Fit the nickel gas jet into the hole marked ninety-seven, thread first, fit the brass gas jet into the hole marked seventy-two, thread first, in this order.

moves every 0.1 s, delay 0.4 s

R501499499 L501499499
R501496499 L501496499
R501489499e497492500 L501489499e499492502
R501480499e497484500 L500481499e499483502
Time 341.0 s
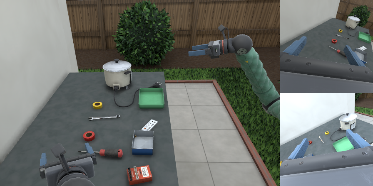C530 R560588502407521531534510594110e687673509 L445616368460523589592507540110e489701245

R501473499e497477501 L500474499e498477503
R501473499e496478501 L501474499e498477503
R501475499e496479500 L501475499e499478503
R501476499e497480500 L501476499e499478502
R501480499e499482499 L501479499e501481502
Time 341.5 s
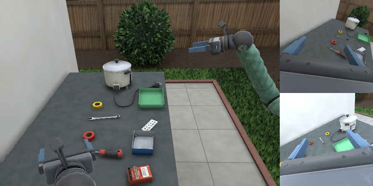C530 R560583502407521531534510594110e687669510 L445611368460523589592507540110e489697245

R501486499e501487497 L501486499e504486501
L501494499
hold
R500499500
hold
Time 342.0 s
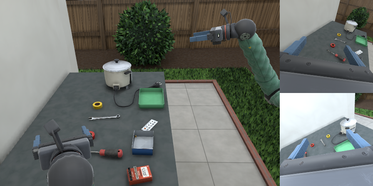C530 R560571502407521531534510594110e687655510 L445598368460523589592507540110e489684245

hold
R494509489500499497500
R486522480499498492500
R479532472498498489500 L500499499
R476537468498497487500
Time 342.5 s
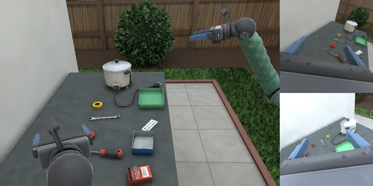C530 R560571502407521531534510594110e687655509 L445599368460523589592507540110e489684245

R474540465498496486500
R475539467498497486500
R476539467498497486500
R475541466498496486500
R475540466498496486500
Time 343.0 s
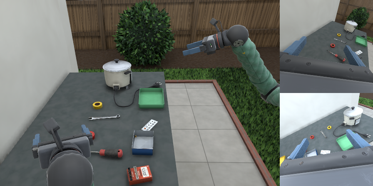C530 R550586490411537527532507595110e681654511 L445599368460523589592507540110e489684245

R475540466498497486500
R475540466498497486500
R475540467497497486500
R475540467497497486500
R475540467498497486500
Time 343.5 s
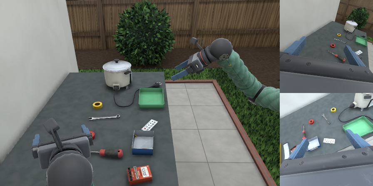C530 R537607473422559520527503596110e663656511 L445598368460523589591507540110e489684244

R475540467498496486500e462503491
R476539468498496486500e467495495
R477538469498497487500e469488497
R477538468497497487500e467489495
R481531474498497489500e471495493
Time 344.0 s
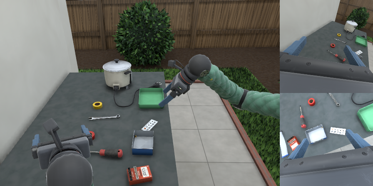C530 R522629456438578514523501597110e640661507 L445599368460523589591507540110e489684244

R485524480498498492500e477496494
R493513489499499496500e487497496
Re495497499
hold
hold
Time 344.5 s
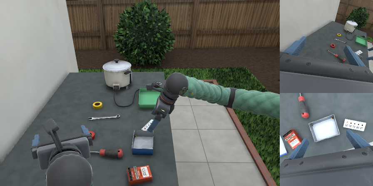C530 R510649441457590508517499598110e623657505 L445599368460523589592507540110e489684244

hold
R500499500
R501498500
hold
hold
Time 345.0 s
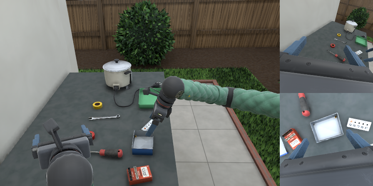C530 R509651439459591507517500599110e620655504 L445598368460523589592507540110e489684244

R501498500
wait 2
R495505493499499495460e488490500
R488513486499497489460e476478500
R481518481499496485460e465469497
R479521478498496483460e460465494
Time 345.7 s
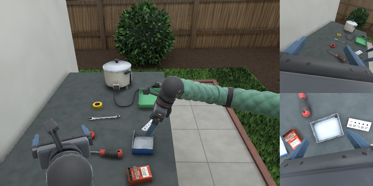C530 R509651439459591507517500599110e620655504 L445599368460523589592507540110e489684244

R479522477498496483460e459464492
R479521477498496483460e457465488
R482517481498497485500e463479485
R487513486498498489500e472488486
R493508492499498494500e483494491
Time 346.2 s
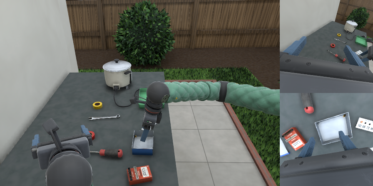C530 R501658432477597504512499599069e608644504 L445599368460523589592507540110e489684244

Re493498496
hold
L502498501
hold
L501498500
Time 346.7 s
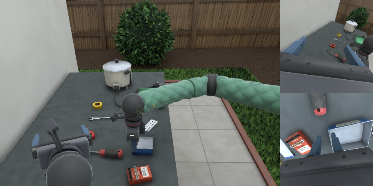C530 R492667423500600500507500600029e592632498 L445599368460523589592507540110e489684245

R502498500
hold
hold
hold
R501501500
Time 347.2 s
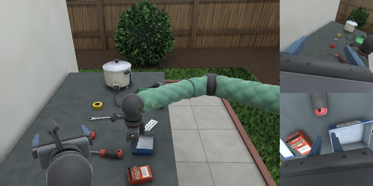C530 R492667423500600500506500600029e592632498 L445599368460523589592507540110e489684244

R501505500
R501511500
R501515499
R500515499
R500512499
R501508500
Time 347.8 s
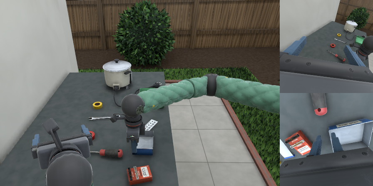C530 R493668423500600500506500600029e592632498 L445598368460523589592507540110e489684245

R502504500
R502501501
R502501501
R503501502
R503501502
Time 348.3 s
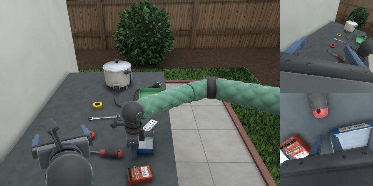C530 R492676423500600500507500600029e592636498 L445598368460523589592507540110e489684245

R503500502
R503500502
R503498501
R502495500
R499495498
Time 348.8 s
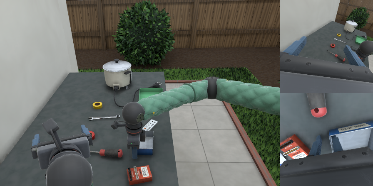C530 R493677423500600500506500600029e593636498 L445598368460523589592507540110e489683245

R497497497
R498500497
R500501499
R502502500
R502501500
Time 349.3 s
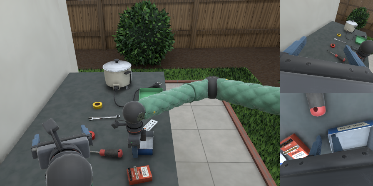C530 R493676423500600500506500600029e593636498 L445598368460523589592507540110e489684245

R501500500
hold
hold
hold
R502500500
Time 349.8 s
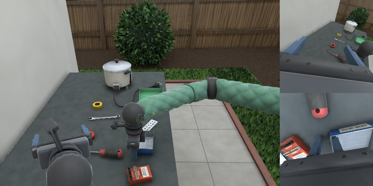C530 R493677423500600500506500600029e593637498 L445598368460523589592507540110e489683245

R502501501
R504502502
R505502504
R506502505
R507502506
R507502506
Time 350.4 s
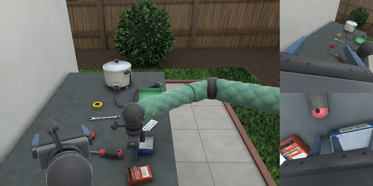C530 R493677423500600500506500600029e593637498 L445598368460523589592507540110e489683245

R507502505
R506502504
R506502505
R507502505
R507502505
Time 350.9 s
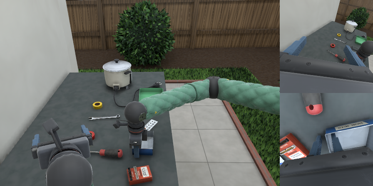C530 R495677425499600501506500600028e596637499 L445598368460523589592507540110e489684245

R505502503499501499500
hold
hold
R502496501
R502489501
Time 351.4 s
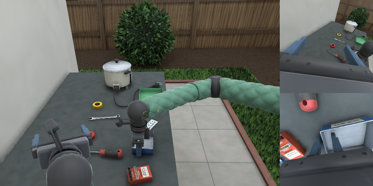C530 R497677427499600501506500600028e598637501 L445598368460523589592507540110e489684245

R501477500500499501500
R500470500500498503500
R498476503499495508500
R497488506499492513488
R497496507499491515500
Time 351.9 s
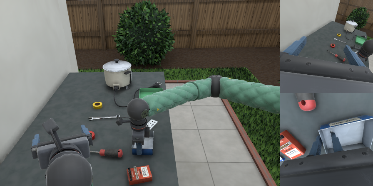C530 R497673428500600500507500600029e598635502 L445599368460523589592507540110e489684245

R496498507499491516500
R496499507499491516500
R496499506499490516500
R497499505499492513500
R498499504499494511500
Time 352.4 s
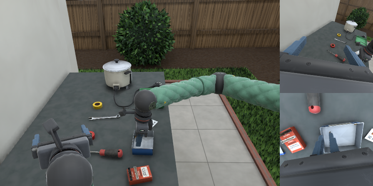C530 R496667430482598498495501600017e604633505 L445598368460523589592507540110e489684244

R500498502499497506500
hold
hold
hold
R502508499
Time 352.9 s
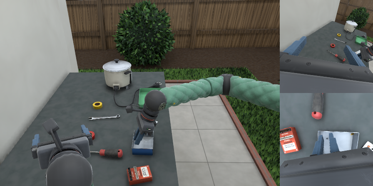C530 R494667433460591493481500598017e616638509 L445598368460523589592507540110e489684244

R504517497
R503520498
R502517499
R502513500
R501507500
R501502500
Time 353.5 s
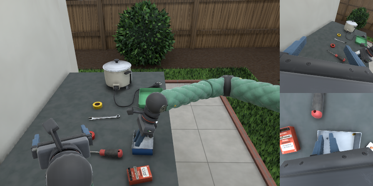C530 R494671432460591492481500598017e617640509 L445598368460523589592507540110e489684244

R501500500
hold
R501498500500500501497
hold
hold
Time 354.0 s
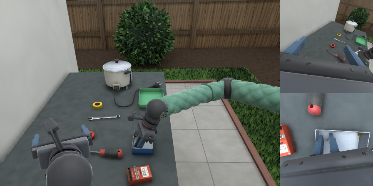C530 R494677432460591492481500598017e618644508 L445598368460523589592507540110e489684244

R501499500500500500497
hold
R501499500500500500497
hold
R502499500500500500497
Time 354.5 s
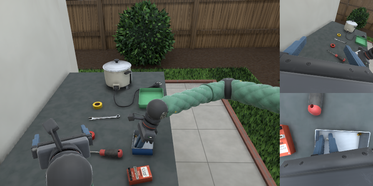C530 R494677432459591492481500598011e619644508 L445598368460523589592507540110e489684244

hold
hold
hold
hold
R501483501
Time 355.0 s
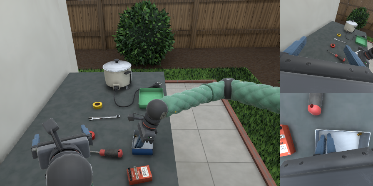C530 R494677432459591492481500598006e618644508 L445598368460523589592507540110e489684244

R501469503
R505465512e503481507
R511473525
R516483540
R520493549 L502498501
R521499554
R521500553
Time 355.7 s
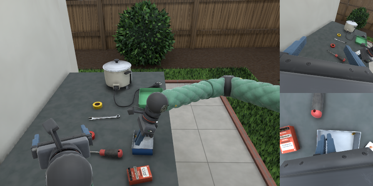C530 R495667435459591492481500598006e621637511 L445599368460523589592507540110e489684245

R520502553
R520506551 L501499499
R517511542
R512513529e520501502
R507510516
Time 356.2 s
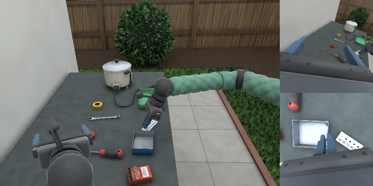C530 R504664458459591492481500598006e639635516 L445598368460523589592507540110e489684244

R503503505500500500500
hold
hold
hold
R501498500
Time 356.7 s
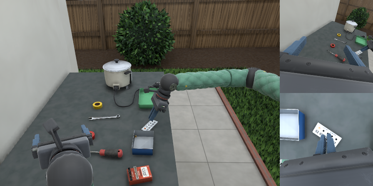C530 R511670477459591492481500598006e654634518 L445598368460523589592507540110e489684244

hold
R500498499 L501498500
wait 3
R502501505
R503505510
R503507512
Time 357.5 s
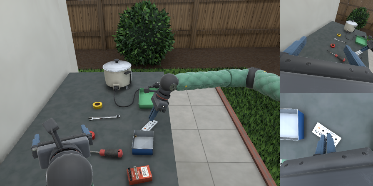C530 R511670476459591492481500598006e653634518 L445598368460523589592507540110e489684244

R503506512
R503505511
R502505508
R501504504
R501503502
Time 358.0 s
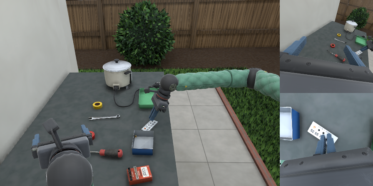C530 R512672481459591492481500598006e656635518 L445598368460523589592507540110e489684244

R501503501
R501503500
R501503500500502500500
R501502500500505500500
R501501500500509500500
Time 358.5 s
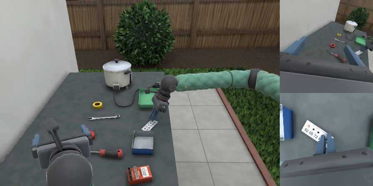C530 R512675483459591492481500598006e657636518 L445598368460523589592507540110e489684244

R501502500500512500500
R501503500500513500500
R501502500500513500500
R501500500500509500500
hold
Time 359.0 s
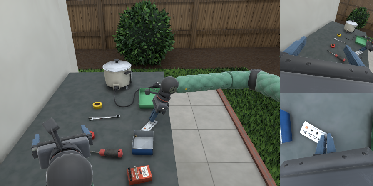C530 R512676484459591496490500599006e657636518 L445598368460523589592507540110e489684244

hold
R501500500500500500508
hold
hold
hold
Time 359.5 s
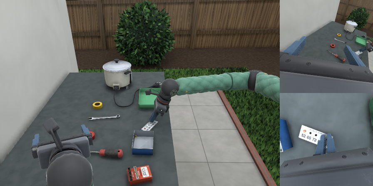C530 R512677484459591502505500600006e656637517 L445598368460523589592507540110e489684244

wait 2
R501485500
R500472499
R494465491500500496500e477484502
R488470480499500491515e458485499
R480481470499500486500
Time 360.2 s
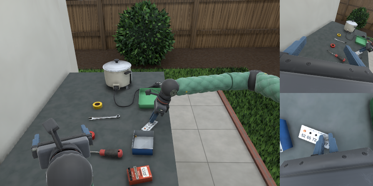C530 R512677484459591502505500600014e656637517 L445598368460523589592507540110e489684244

R476496464499500483500 L500499499
R475503461500501481500 L501499499
R476503462500501482500
R480502466499500484500
R486501475499500488500
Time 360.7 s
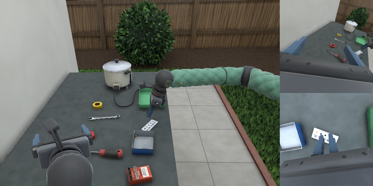C530 R508665477469595501505501600015e642631517 L445598368460523589591507540110e489684244

R493500487500500494500 L503497501
hold
hold
hold
hold
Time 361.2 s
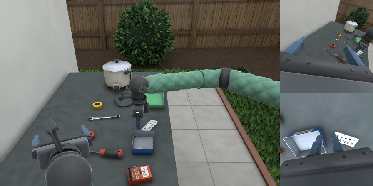C530 R496667459499600500506501600029e612629509 L445599368460523589592507540110e489684244

R501499499 L501499500
R501501499
R501505500
R500510501 L501498500
R500514501
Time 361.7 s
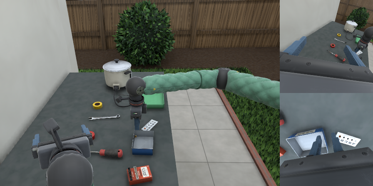C530 R495667458500600500506500600029e610629508 L445598368460523589591507540110e489684244

R501515501
R501513501
R501510501 L502498500
R501506500
R502503499
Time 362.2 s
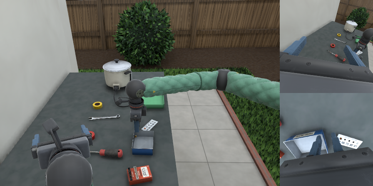C530 R494671458500600500506500600029e610631508 L445598368460523589592507540110e489684244

R502501499
R502501499
R502500499
R503501498
R503501498
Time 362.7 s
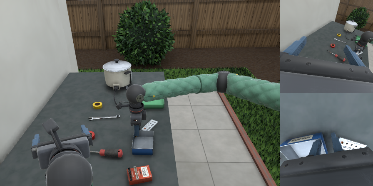C530 R495676458500600500506500600029e610633508 L445598368460523589592507540110e489684244

R503500498
R502497499
R501496501
R499495504 L502498500
R498498504
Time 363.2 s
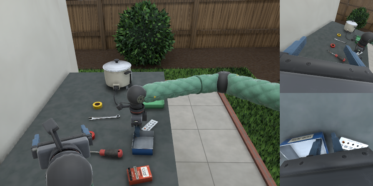C530 R495677458500600500506500600029e611634508 L445598368460523589592507540110e489684244

R499500502
R501502500
R501502500
hold
R501500500
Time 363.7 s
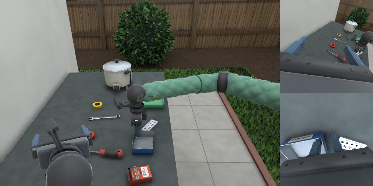C530 R495676458500600500506500600029e611633508 L445598368460523589592507540110e489684244

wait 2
R502501500
R502502500
R503502498
R505502496
R506502494
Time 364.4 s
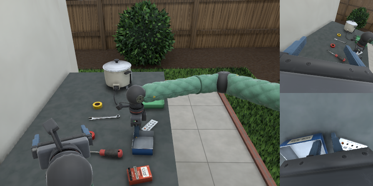C530 R495677458500600500506500600029e611634508 L445599368460523589592507540110e489684244

R506502494500500499500
R506502494
R506502494
R507502494
R507502495
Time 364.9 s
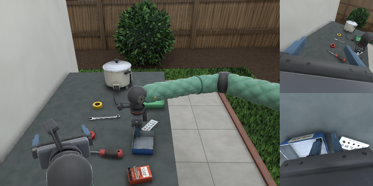C530 R496677457500600500507500600029e611634508 L445599368460523589592507540110e489684244

R506502495
R506502495
hold
hold
hold
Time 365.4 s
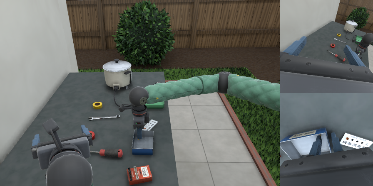C530 R498677454500600500507500600029e612634508 L445599368460523589592507540110e489684244

R502496499
R502489499
R501477500500501501500
R500470500501502503500
R499476499502505508500
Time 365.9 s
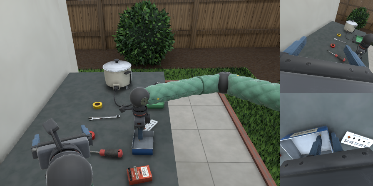C530 R499677453500600500507500600029e612635508 L445599368460523589592507540110e489684244

R497488497502508513488
R496497497502509515500
R496498497503509516500
R496498497503510516500
R496498497503509515500
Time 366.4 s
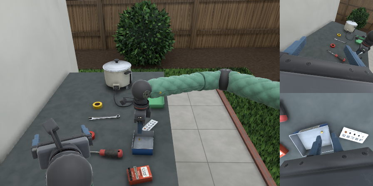C530 R498667453492600502512499599029e612631509 L445598368460523589592507540110e489684244

R497499497502508513500
R498499497502506510500
R500499499501503506500
hold
hold
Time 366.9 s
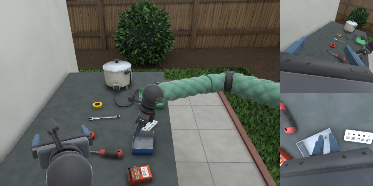C530 R495667451467594510528499596017e619635511 L445598368460523589592507540110e489684244

hold
hold
hold
R502500500
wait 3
R502507498e497502498
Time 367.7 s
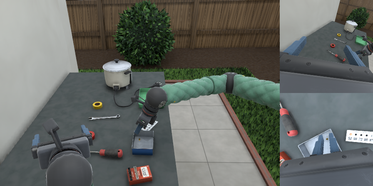C530 R495667451461591513532501595017e621637511 L445599368460523589592507540110e489684244

R503515496
R503519496
R502517498
R501512500
R501507500
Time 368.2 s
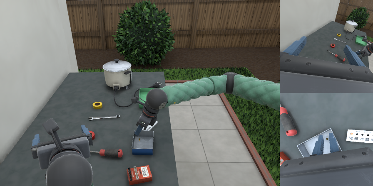C530 R495670450461591513532500595017e621637511 L445598368460523589592507540110e489684244

R501503500
hold
hold
R501499500500500500497
hold
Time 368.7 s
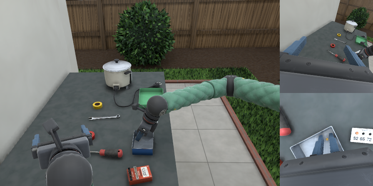C530 R495677449461591513532501595017e622641510 L445599368460523589592507540110e489684244

R501498500500500500497
hold
R502498500500500500497
R502499500
R501499500500500500497
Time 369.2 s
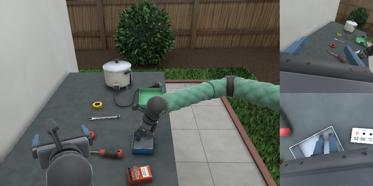C530 R495677449461591513532500595011e622641510 L445599368460523589592507540110e489684244

hold
hold
hold
R501484500
R502469502
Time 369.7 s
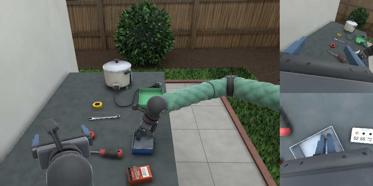C530 R495677449461591513532500595006e622641510 L445598368460523589592507540110e489684244

R507464512
R514472524
R520487538
R523501544e538495511
R521511540
R515513528
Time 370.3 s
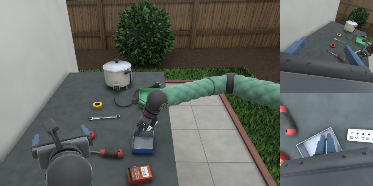C530 R496668451461591513532500595006e622637511 L445599368460523589592507540110e489684244

R508510514
R503502504
hold
hold
R502503506
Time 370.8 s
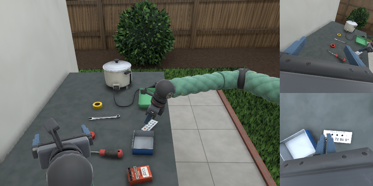C530 R506669470461591513532501595006e640634516 L445598368460523589591507540110e489684244

R503507512
R504509515
R503507512
R502506508501500500500
R501505505
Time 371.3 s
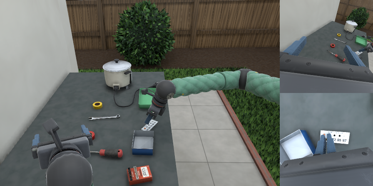C530 R507670471461591513532500595006e642635517 L445599368460523589592507540110e489684244

R501504502
R501504501500501501500
R501503500500502501500
R501502500500505500500
R502501500500509500500
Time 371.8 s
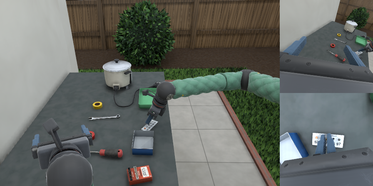C530 R507674477461591514532500595006e645636517 L445598368460523589592507540110e489684244

R502501501500512500500
R501501501500514500500
R501501501500513500500
R501501500500508500500
R502500500
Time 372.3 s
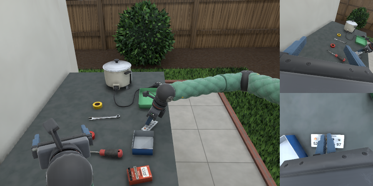C530 R508677477462591517541500591006e644638516 L445599368460523589592507540110e489684244

hold
hold
R501500500500500500508
hold
hold
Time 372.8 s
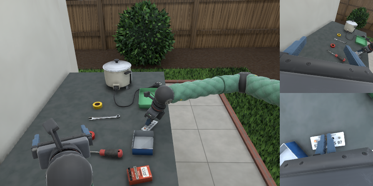C530 R508677477465591523554500584006e642639515 L445599368460523589592507540110e489684244

hold
R501497500
R501486500
R502473500e495489502
R504463498e494483503
R508458496500500500540e497482504
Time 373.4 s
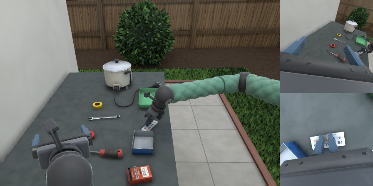C530 R508677477465591523554500584014e642639515 L445599368460523589592507540110e489684244

R513456493500500500540
R516456491500500500540
R515463491500500500540
R512472493500500500539
R508483496
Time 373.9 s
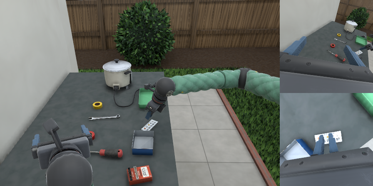C530 R509664476465591523554500584014e641632517 L445598368460523589592507540110e489684244

hold
hold
hold
hold
R501499500
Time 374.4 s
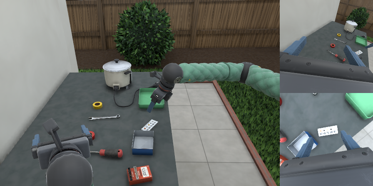C530 R515647473465591523554500584080e642626518 L445598368460523589592507540110e489684244

hold
hold
hold
hold
hold
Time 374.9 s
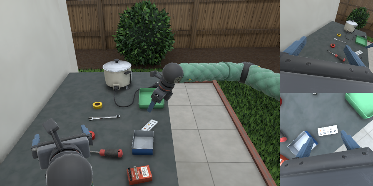C530 R515647473465591523554500584080e642626518 L445598368460523589592507540110e489684244

hold
hold
hold
hold
hold
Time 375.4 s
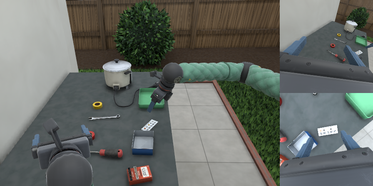C530 R515647473465591523554500584080e642626518 L445598368460523589592507540110e489684244

done
